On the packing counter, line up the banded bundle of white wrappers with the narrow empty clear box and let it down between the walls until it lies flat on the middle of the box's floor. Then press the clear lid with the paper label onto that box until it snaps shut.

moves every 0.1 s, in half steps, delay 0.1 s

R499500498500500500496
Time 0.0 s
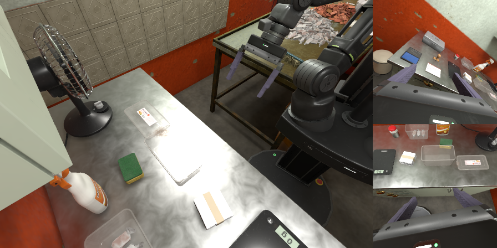C551 R546606372460586469426489566110e655548410 L659603240422546457440464571110e698536344

R496502491500496500500
R490506480499492498500
R484510461499484498500
R475516439497476499500
R470520423496470497500
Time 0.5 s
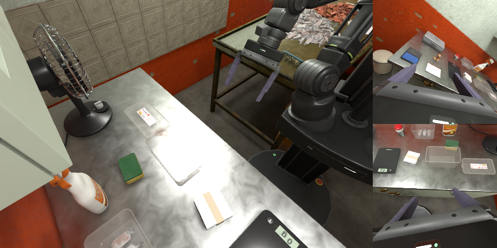C551 R543607365464586465420490559106e650546412 L659603240422546457440464571110e698536344

R467522418496466497500
R466522414495466498500
R466522414495466498500
R467522414495466498500
R468522415495466498500
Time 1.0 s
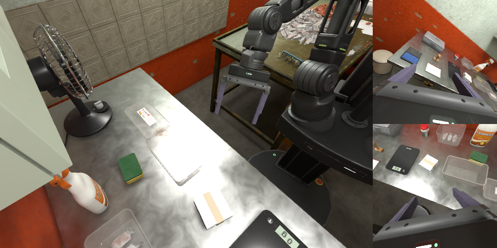C551 R534614342480586453405495531106e623536414 L659603240422546457440464571110e698536344

R466522416496464497500
R466522416496464497500
R468522415495466498500
R469520417495466498500
R467520418495466498500
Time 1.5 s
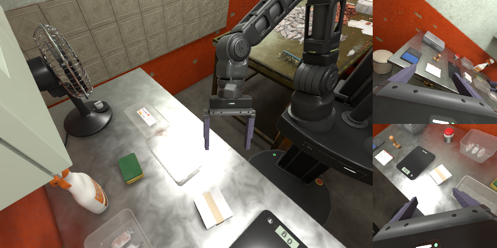C551 R525620318500585447400499497106e593534402 L659603240422546457440464571110e698536344

R467522418495466498500
R471520421495468498500
R473518426495470498500
R477514442496474500500
R484510461497484499500
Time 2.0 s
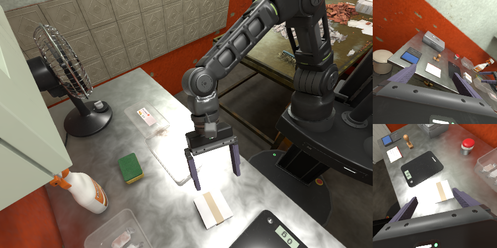C551 R518625298518583447405500468106e569542383 L659603240422546457440464571110e698536344

R492504479498492501500
hold
hold
hold
hold
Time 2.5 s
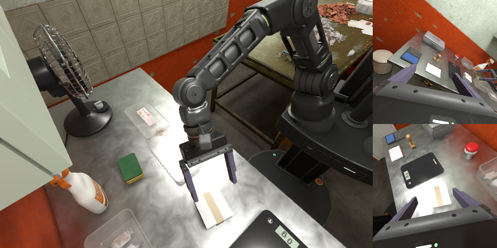C551 R515627293523582448408500460106e564546378 L659603240422546457440464571110e698536344

hold
hold
R503498501
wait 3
R503508496
R504522489
R503542479
R504556471
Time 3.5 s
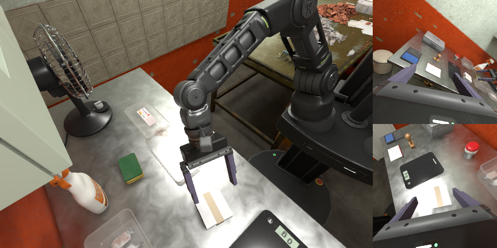C551 R516629292522582447408500461106e564546377 L659603240422546457440464571110e698536344

R505564473
R504564480
R502558490
R501548497
R501534502500500500500
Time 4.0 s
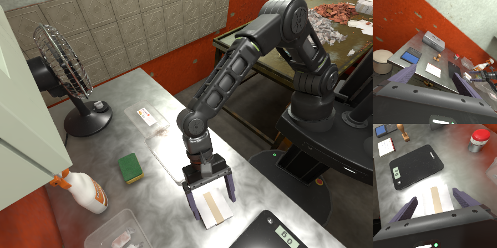C551 R516647285523582448408500460106e558553371 L659603240422546457440464571110e698536344

R501520502
R501508502
hold
hold
R503498501500500500477
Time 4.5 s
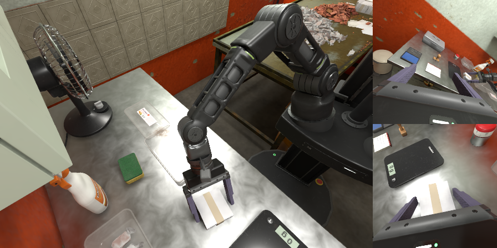C551 R516652286523582448408500460106e556555370 L659603240422546457440464571110e698536344

hold
hold
hold
hold
hold
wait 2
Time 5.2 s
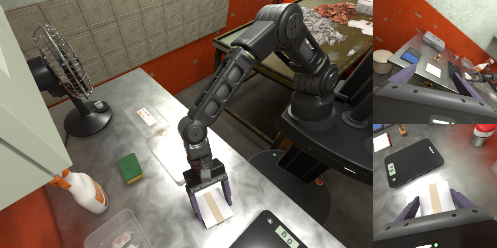C551 R516652286523582448408500460090e556555370 L659603240422546457440464571110e698536344

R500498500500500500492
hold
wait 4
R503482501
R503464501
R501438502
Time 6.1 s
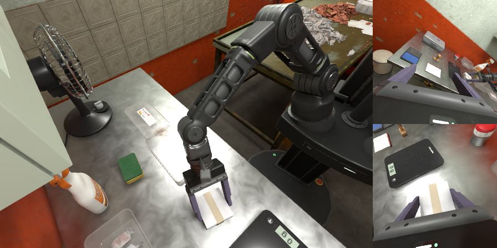C551 R516651285523582448408501460090e556554370 L659603240422546457440464571110e698536344

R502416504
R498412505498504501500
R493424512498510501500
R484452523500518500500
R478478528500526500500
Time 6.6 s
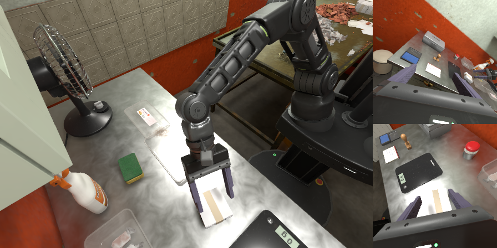C551 R515631287520582446407500464082e563547374 L659603240422546457440464571110e698536344

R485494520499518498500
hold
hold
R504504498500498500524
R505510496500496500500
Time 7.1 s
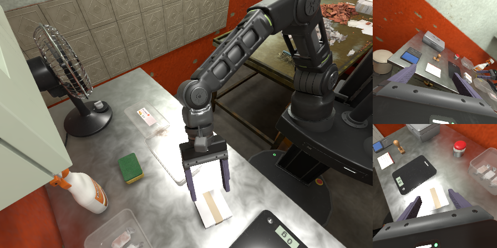C551 R512629291514582444403500476082e565545378 L659603240422546457440464571110e698536344

R507522492500494500500
R512530488500490500500
R513536485501488502500
R513538485501488502500
R512544488500490500500
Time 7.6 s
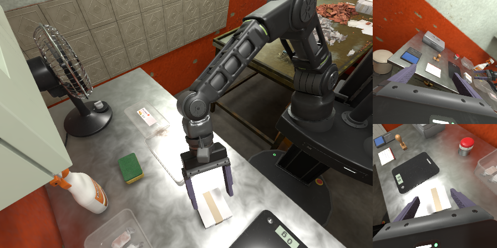C551 R514635288518582446405500469097e562548375 L659603240422546457440464571110e698536344

R507548492500494500500
R505548497500496500500
R503546501
R503536501
R502522499
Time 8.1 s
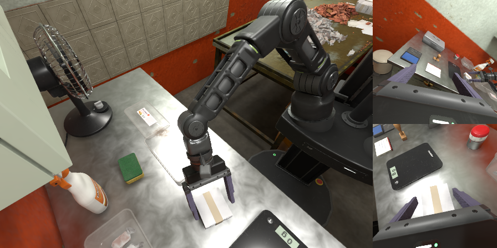C551 R516649286522582447407501463106e558553371 L659603240422546457440464571110e698536344

hold
R501500502
R501498502499500503474
hold
R501498502500500500500
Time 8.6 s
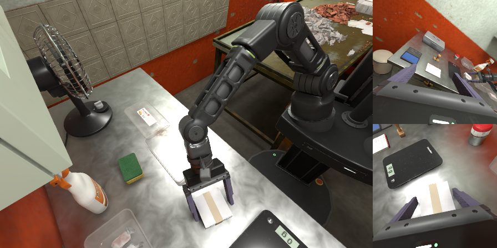C551 R516652286521582447407500463106e557554370 L659603240422546457440464571110e698536344

hold
hold
hold
hold
hold
R503484501
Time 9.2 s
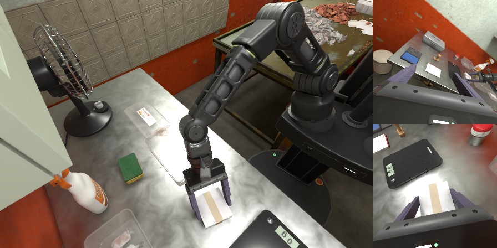C551 R516652286521582447407500463090e557554370 L659603240422546457440464571110e698536344

R503466501
R502438499
R501416502
R498414505500504500500
R494424512500510500500
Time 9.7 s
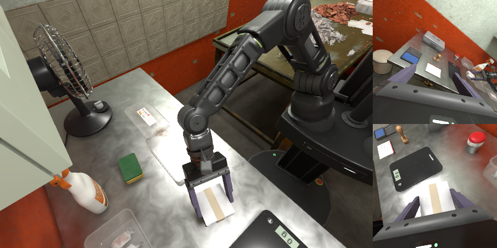C551 R516640286521582447407500463090e560550372 L659603240422546457440464571110e698536344

R485448520500518500500
R477472531500526500500
R472488538497532499500
R469494542498534501500
R469498542500534500500
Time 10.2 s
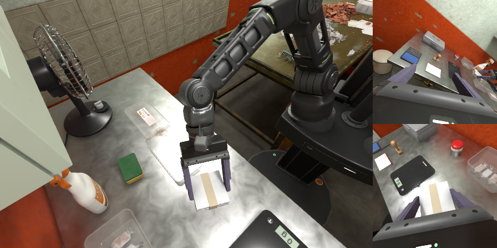C551 R511628292510582443402500483090e567544379 L659603240422546457440464571110e698536344

R469498542500534500500
R470498543500534500500
R470496543500536500500
R469496542500536500500
R468498544500534500500
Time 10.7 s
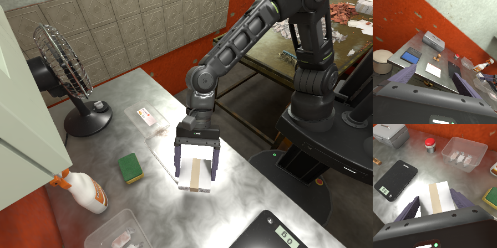C551 R501628304491582443401500516090e573540386 L659603240422546457440464571110e698536344

R471498545500534500500
R471496545500536500500
R470496543503536501500
R470498543503534501500
R471498545500534500500
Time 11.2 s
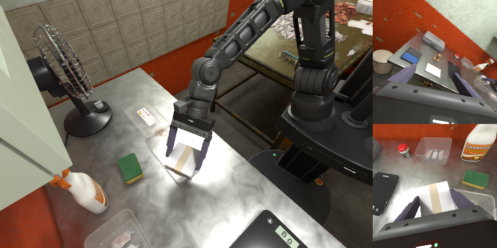C551 R492628316472582450413500549090e577538390 L659603240422546457440464571110e698536344

R471498545498534501500
R472496542500534500500
R474498539500532500500
R481498529500524500500
R489496519500514500500
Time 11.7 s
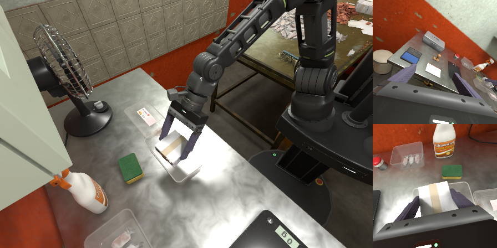C551 R484628328457582461433500574090e580537392 L659603240422546457440464571110e698536344

R496496511
hold
hold
hold
hold
R502498499500502500500
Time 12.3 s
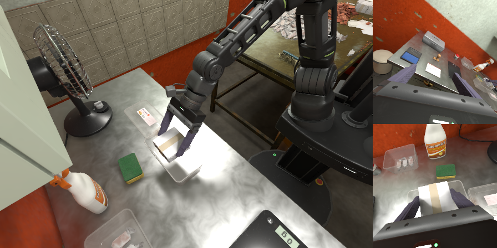C551 R482628330455582464437500578090e580537392 L659603240422546457440464571110e698536344

hold
hold
hold
R502508499500498500500
R504522498
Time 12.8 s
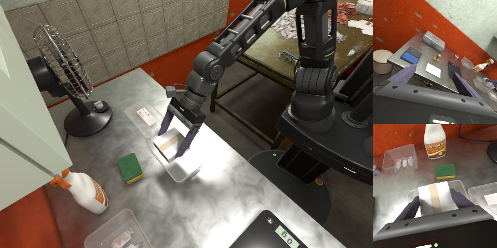C551 R482629330455582464438500578090e580537392 L659603240422546457440464571110e698536344

R504540498
R504554498
R503562501
R501560502
R501550502
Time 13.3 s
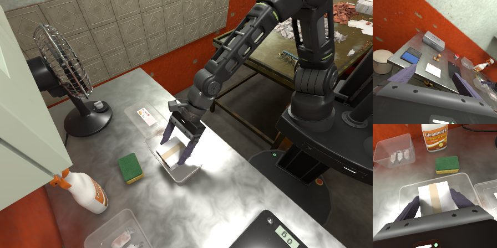C551 R483643330455582464438500578090e575539388 L659603240422546457440464571110e698536344

R503538501
R503524501
R503512501500498500512
hold
hold
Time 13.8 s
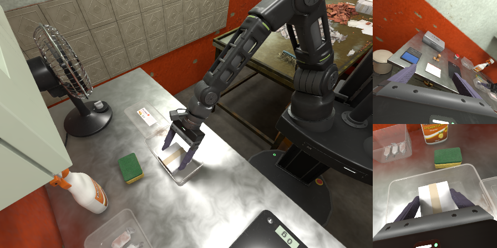C551 R483651330456582464437500578090e570541386 L659603240422546457440464571110e698536344

hold
hold
hold
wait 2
R500486500
R500470500
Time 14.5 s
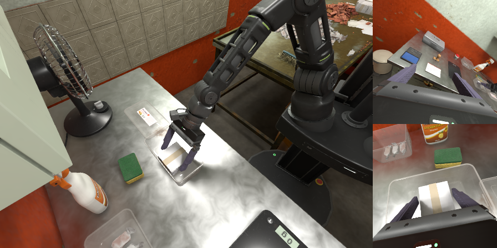C551 R483651330456582464437500578102e570541386 L659603240422546457440464571110e698536344

R503446501
R503428501
R499420507
R493426519499502503504
R485448538496500506500
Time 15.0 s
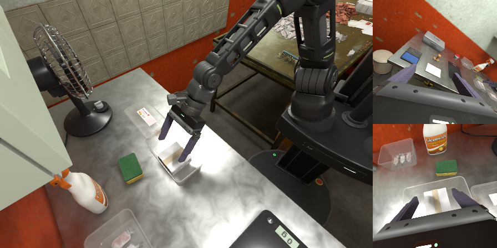C551 R483636330456582464437500578102e577538390 L659603240422546457440464571110e698536344

R478474560493500508500
R472492576492500511500
R467502584492500511500
R466506587492500511500
R466506587491500513500
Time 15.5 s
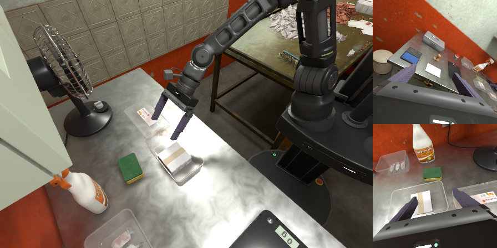C551 R475629350449575458437500578106e581537397 L659603240422546457440464571110e698536344

R465504585491500513500
R466504587491500513500
R466504587490500511500
R465502585492500511500
R470502581493500512500
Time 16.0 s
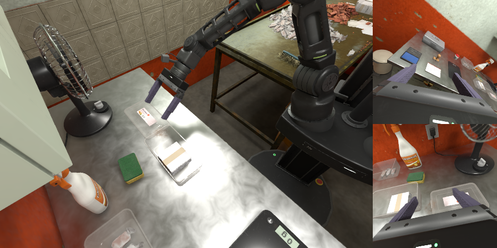C551 R465631375441565452437501578106e577539399 L659603240422546457440464571110e698536344

R473504573493502512500
R479502554495502507500
R489500532495500504500
R496500515
hold
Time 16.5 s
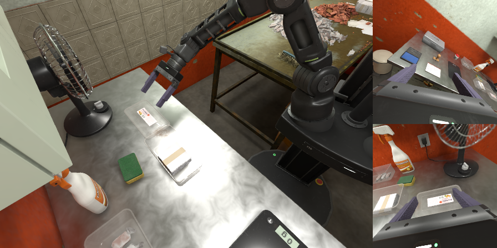C551 R459632390436557449438500578106e568545400 L659603240422546457440464571110e698536344

R502498499
hold
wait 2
R491504491
R478512482
R460524468
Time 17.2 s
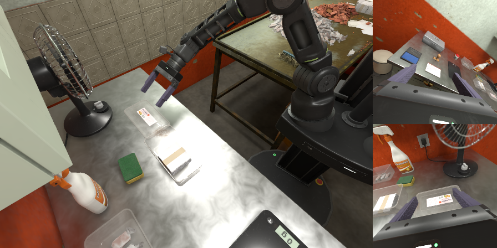C551 R458632389436557449438500578106e567545399 L659603240422546457440464571110e698536344

R446532457
R436536451
R436538449
R440538453
R448538461
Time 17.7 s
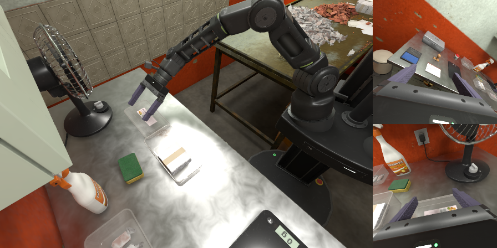C551 R443641378437558448437501578106e555556394 L659603240422546457440464571110e698536344

R467540474
R484538485
R494528496
R503518501
R512506507
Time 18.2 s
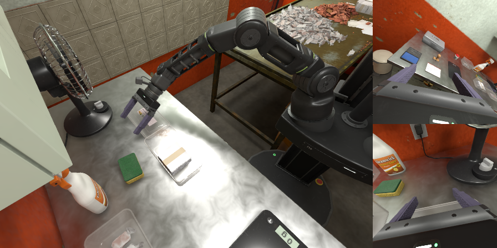C551 R435652371436558449438500578106e547566391 L659603240422546457440464571110e698536344

R523500516
R537498527
R549498538
R557498544
R559498545
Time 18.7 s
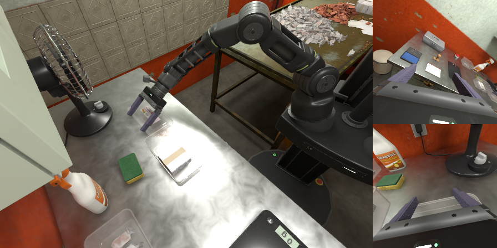C551 R441653376436557449438500578106e550562394 L659603240422546457440464571110e698536344

R558500543
R558500543
R557500544
R553500541
R542500531
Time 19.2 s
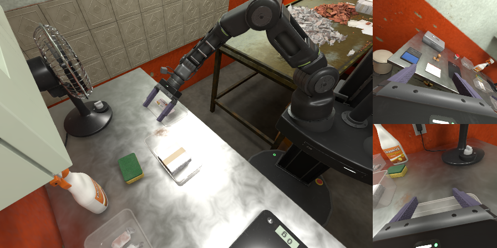C551 R458653390436557449438500578106e557555400 L659603240422546457440464571110e698536344

R527498518
R512488507503498501500
R504476500503498505460
R504466503506494513460
R507462505511490519460
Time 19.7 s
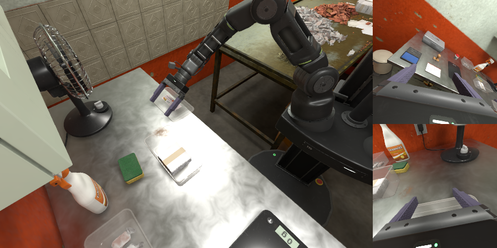C551 R464651395435556449437498578106e561552402 L659603240422546457440464571110e698536344

R513468509514490524500
R517478512514488529500
R521488516514486529460
R527496520516488528460
R530498521516488528460
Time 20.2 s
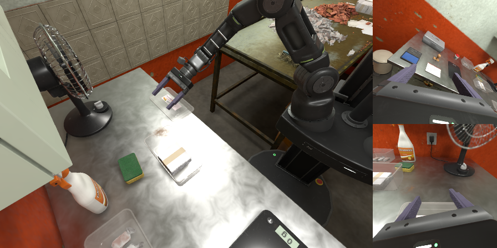C551 R468644398428547448433473569082e565549404 L659603240422546457440464571110e698536344

R533498522516486528460
R533500522514486529464
R530500521514486529500
R532500520516486528500
R532500520516488528500e494518525
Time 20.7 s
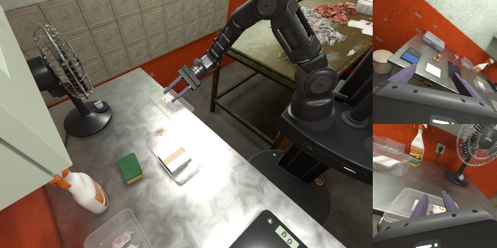C551 R476644404424534445436446555037e563552408 L659603240422546457440464571110e698536344

R532500520514488529500e496520533
R535500521514486529500e498522538
R534500519516486528500e513520551
R534502519516486528500e530520568
R534500519516486528500e539522572
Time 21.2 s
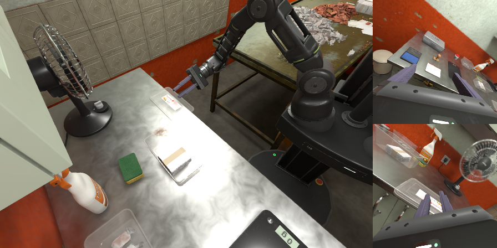C551 R485644410423522440449423538028e564557418 L659603240422546457440464571110e698535344

R533500522516486528500e543526570
R532500520514486529500e540530565
R530504517514486529500e537534560
R520514510516488528500e529542555
R511522504517488530500e519550549
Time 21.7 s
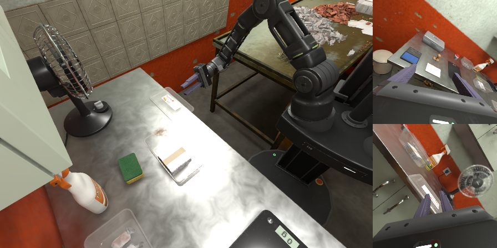C551 R494645416427510432469407520028e574564436 L659603240422546457440464571110e698536344

R506528499516486528500e512558543
R504532498515488526500e508558536
R502528495511490523500e508554530
R498522492510490520500e509546524
R497514493508494512500e508530516
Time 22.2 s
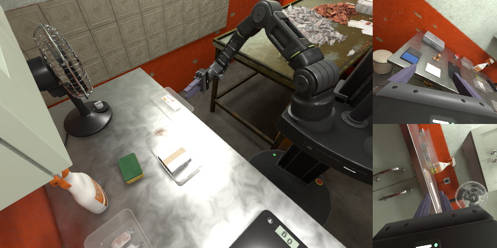C551 R495653416434501425493400504028e578579447 L659603240422546457440464571110e698536344

R497506495505498506500e507516510
hold
hold
hold
hold
hold
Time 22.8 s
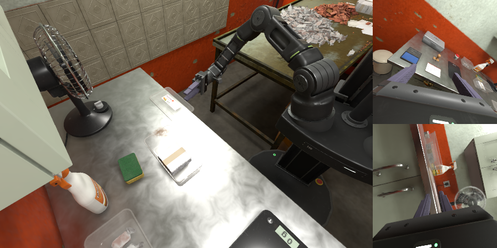C551 R495655415436500423500400500028e580584450 L659603240422546457440464571110e698536344

R498498496
hold
hold
hold
R490500489
R480500481
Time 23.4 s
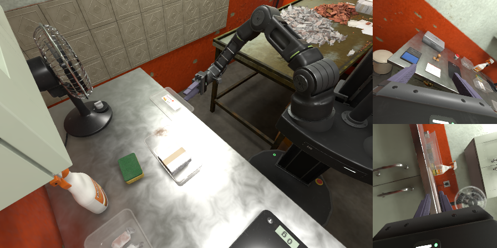C551 R494655415436500423500400500028e579584450 L659603240422546457440464571110e698536344

R483498484
R492498493
R498498496
hold
R501498497501500502472
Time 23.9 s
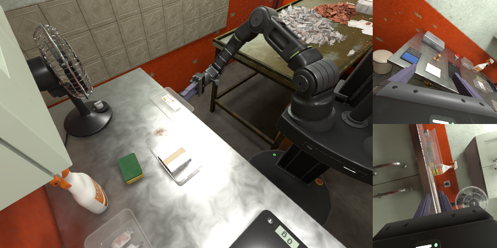C551 R491655412436500423500400500028e578584449 L659603240422546457440464571110e698536344

hold
hold
hold
hold
hold
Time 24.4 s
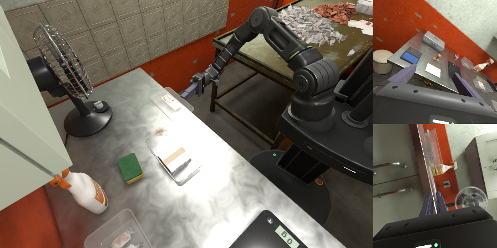C551 R491655412436500423501400500008e578584449 L659603240422546457440464571110e698536344

hold
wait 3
R502484499
R502464499
R501436497
R500416496
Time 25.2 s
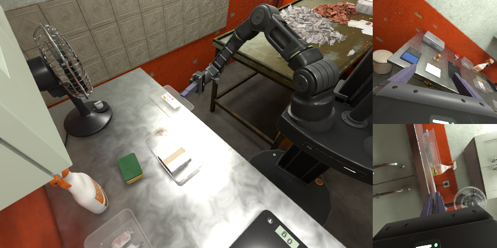C551 R491652413436500423500400500007e578581448 L659603240422546457440464571110e698536344

R503414488
R505422473
R508446447
R510470424
R513488407
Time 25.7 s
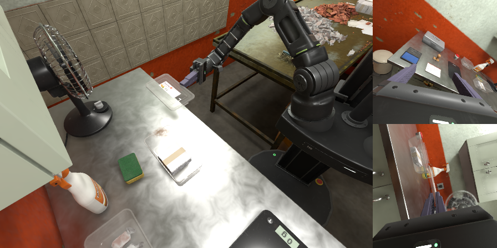C551 R492631406436500423500400499007e581563439 L659603240422546457440464571110e698536344

R516496399498498501500e498480481
R514500396e497486484
R515500397e491486482
R515500397e489488481
R515500397500500500500e486494485
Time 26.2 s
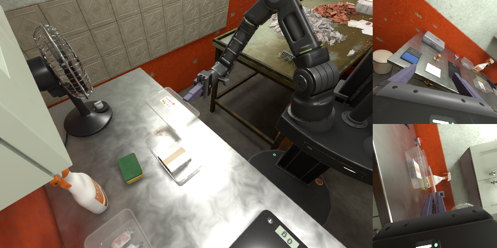C551 R496630379436499423501400501007e580557433 L659603240422546457440464571110e698536344

R517500397e482500486
R516500399e472498478
R512502405e466506481
R507506412e468518493
R502512430e470530501
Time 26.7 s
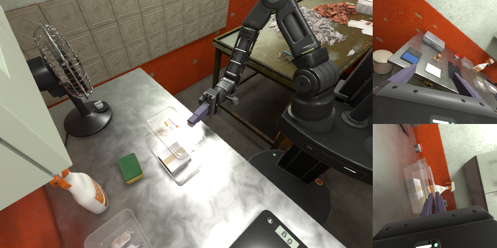C551 R500631351436499423501400501007e573557429 L659603240422546457440464571110e698535344

R496518451500500500500
R494514469
R495510485
R497504495
hold
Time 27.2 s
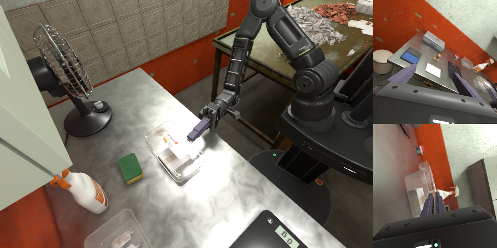C551 R499634339436499423501400501007e566564430 L659603240422546457440464571110e698536344

hold
hold
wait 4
R500502500
R497506499
R496508497
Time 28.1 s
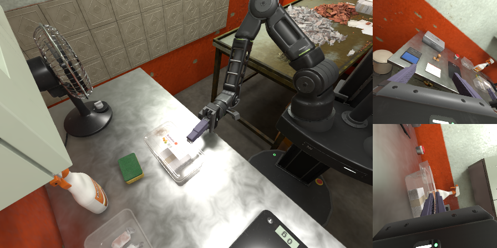C551 R498635339436499423501400501007e566565430 L659603240422546457440464571110e698536344

R499510498500502500500
R500508500
R500506500
R500504500
hold
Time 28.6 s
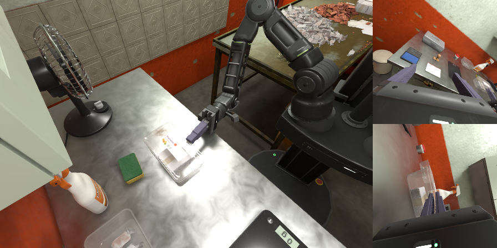C551 R498637339436498423502400501007e565568431 L659603240422546457440464571110e698536344

hold
R502502499502500499515
hold
hold
hold
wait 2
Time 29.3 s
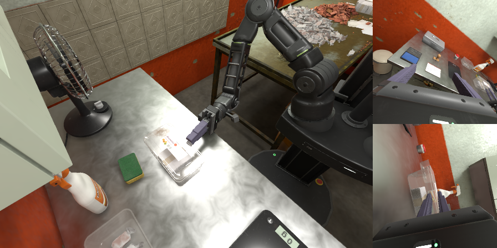C551 R498638339436498423502400501022e564568431 L659603240422546457440464571110e698536344

R503500501
R506500504
R510498506
R513498509
R513498509
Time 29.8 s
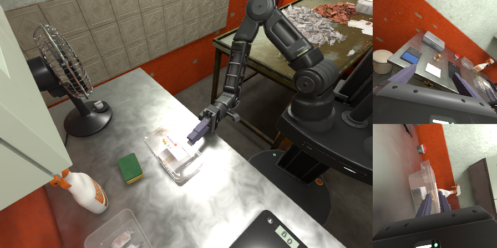C551 R499638339436499423501400501022e565567431 L659603240422546457440464571110e698536344

R510498506
R506500504
hold
hold
R502498499500500500478
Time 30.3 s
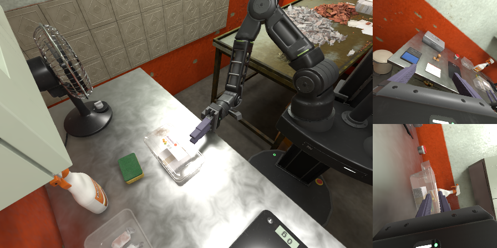C551 R501638341436499423501400501022e566566431 L659603240422546457440464571110e698536344

hold
hold
hold
hold
hold
hold
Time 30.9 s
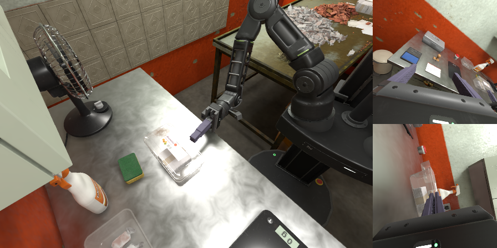C551 R501638341436499423501400501000e566566431 L659603240422546457440464571110e698536344

R499496498
R496494497
R495494494
R493494495
R493494495
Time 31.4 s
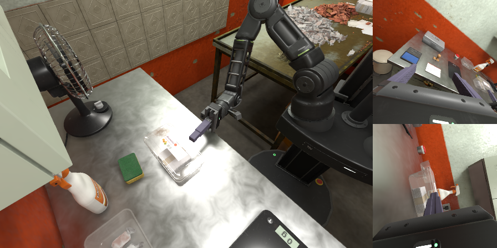C551 R500637341436499423501400501000e566566431 L659603240422546457440464571110e698536344

R495496494
R496498495
R496500497
R498500496
hold
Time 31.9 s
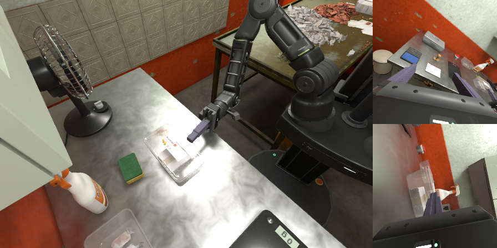C551 R498636339436499423501400501000e566566430 L659603240422546457440464571110e698536344

hold
R500498500
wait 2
R506498504
R512496507502500499500
R516488510506500495500
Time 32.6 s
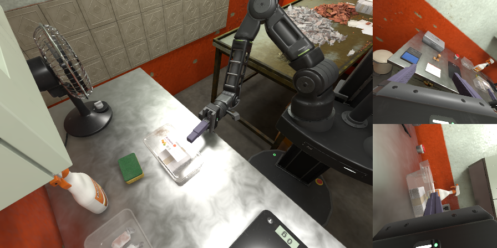C551 R499636340436499423501400501000e566565430 L659603240422546457440464571110e698536344

R513476509511500490500
R505464502517498485500
R492458493524498480500
R474470479527500478500
R457486470527500478500
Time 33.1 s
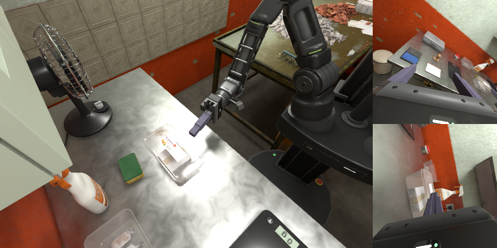C551 R500629341437517424489401487000e578543412 L659603240422546457440464571110e698536344

R446498466525500477500
R443504465525500479500
R452512470525500479500
R463520478523502482500e472522529
R477524489516502488500
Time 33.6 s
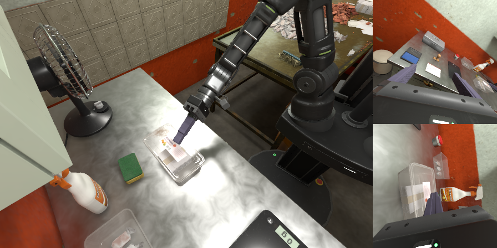C551 R487629332445548432470412463000e581539404 L659603240422546457440464571110e698536344

R491528500510502493500
R498526501505500496500
R503522501
R503520501502500499500
R503526501
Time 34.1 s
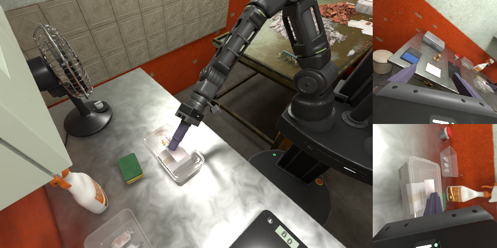C551 R483635330448556436464417457000e574544410 L659603240422546457440464571110e698535344

R503528501
R503530501
R503530501
hold
hold
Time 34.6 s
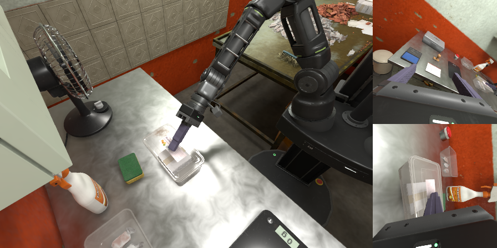C551 R483635330447555436466416457000e573546411 L660603240422546457440464571110e698535344

R503534501
R503538501
R503540501
R503544501
hold
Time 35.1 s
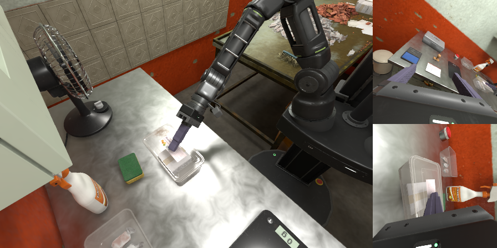C551 R483636330446554435466416458000e573546412 L660603240422546457440464571110e698535344

hold
R502546504
hold
R502548504
hold
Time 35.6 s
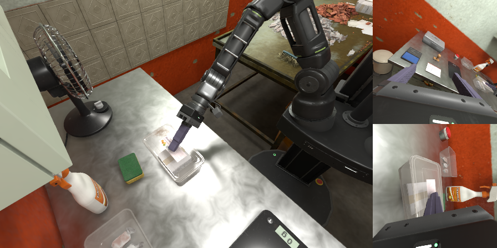C551 R483636330446553435467415458000e572546412 L660603240422546457440464571110e698535344

hold
R503538501e489514514
R503530501e494510512
R503520501e499504507
R503512501e504500503
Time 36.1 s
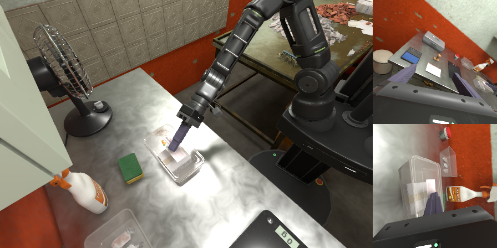C551 R483636330446554435466416458000e573546412 L659603240422546457440464571110e698535344

R504510500e501500502
R505512497e498500501
R507514497
hold
R507514497
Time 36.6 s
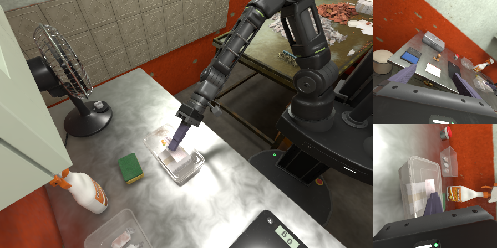C551 R483635330447556436465417456000e574545412 L659603240422546457440464571110e698536344

hold
hold
R507512497
R509512496
R509510496
R507510497
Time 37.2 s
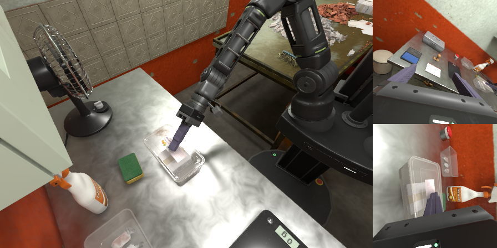C551 R484635330447556436465417456000e574545411 L659603240422546457440464571110e698536344

hold
hold
R505514497
R505520497
R504528498
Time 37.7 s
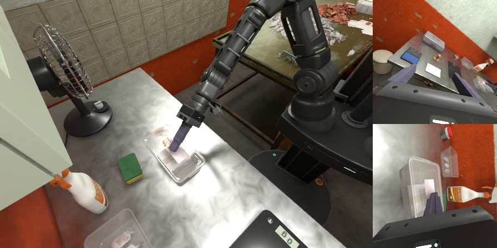C551 R484635330447556437465417456000e574545411 L659603240422546457440464571110e698536344

R504534498
R504540498
R503544501
hold
hold
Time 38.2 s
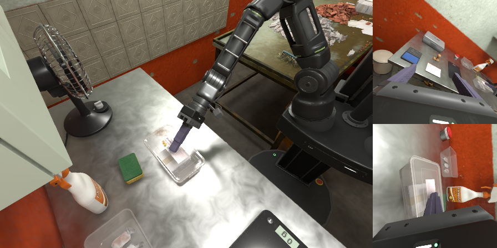C551 R484636330446554435466416458000e572547412 L660603240422545457440464571110e698535344

hold
R502532499
R503522501e494512514
R501504502e504498505
R499486503e519478480
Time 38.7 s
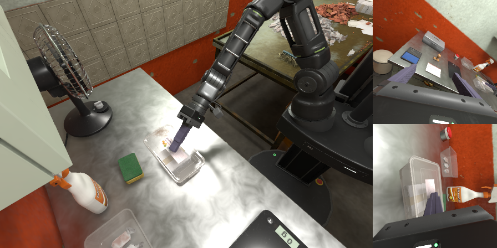C551 R484636330447555436465417457000e573547413 L659603240422546457440464571110e698536344

R501464506
R509446509502500499540
R522440523500500500540
R530438534500500500540
R539434544500500500540
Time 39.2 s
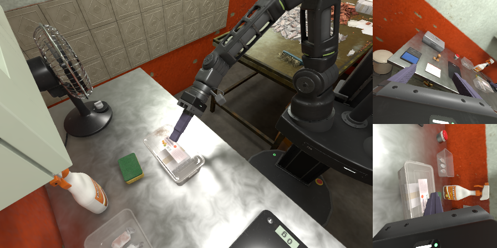C551 R486624334447557437464418456000e585536398 L659603240422546457440464571110e698536344

R543432548499500498540
R543434548499498498540
R538440546498498501540e552498446
R527456534498500501540
R517474521500500500540
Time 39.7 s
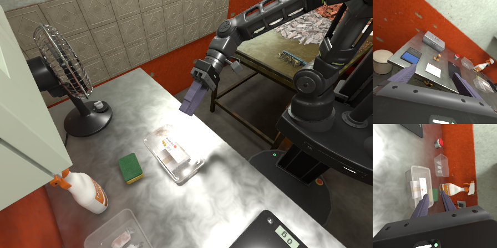C551 R497606347447557437464418456041e605530373 L659603240422546457440464571110e698536344

R509488509500498500540
R502496504500500500540
R500500500500500500540
R500500500500500500537
R500500500
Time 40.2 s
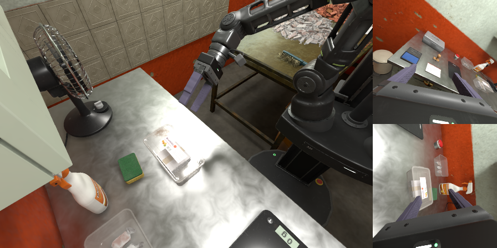C551 R498604349448558437464418455086e608530371 L659603240422546457440464571110e698536344

hold
hold
R500502500
hold
hold
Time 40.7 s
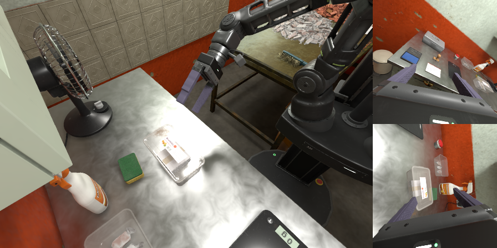C551 R498604349448558437463418455110e608530371 L659603240422546457440464571110e698536344

hold
hold
hold
hold
hold
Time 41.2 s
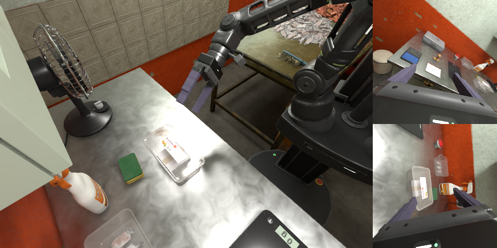C551 R498604349448558437463418455110e608530371 L659603240422546457440464571110e698536344

hold
hold
hold
hold
hold
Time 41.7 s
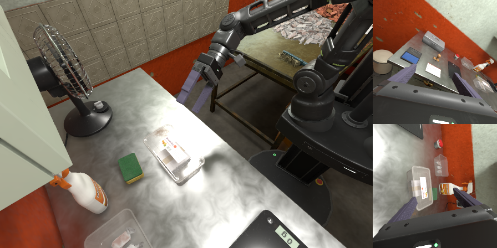C551 R498604349448558437463418455110e608530371 L659603240422546457440464571110e698536344

done
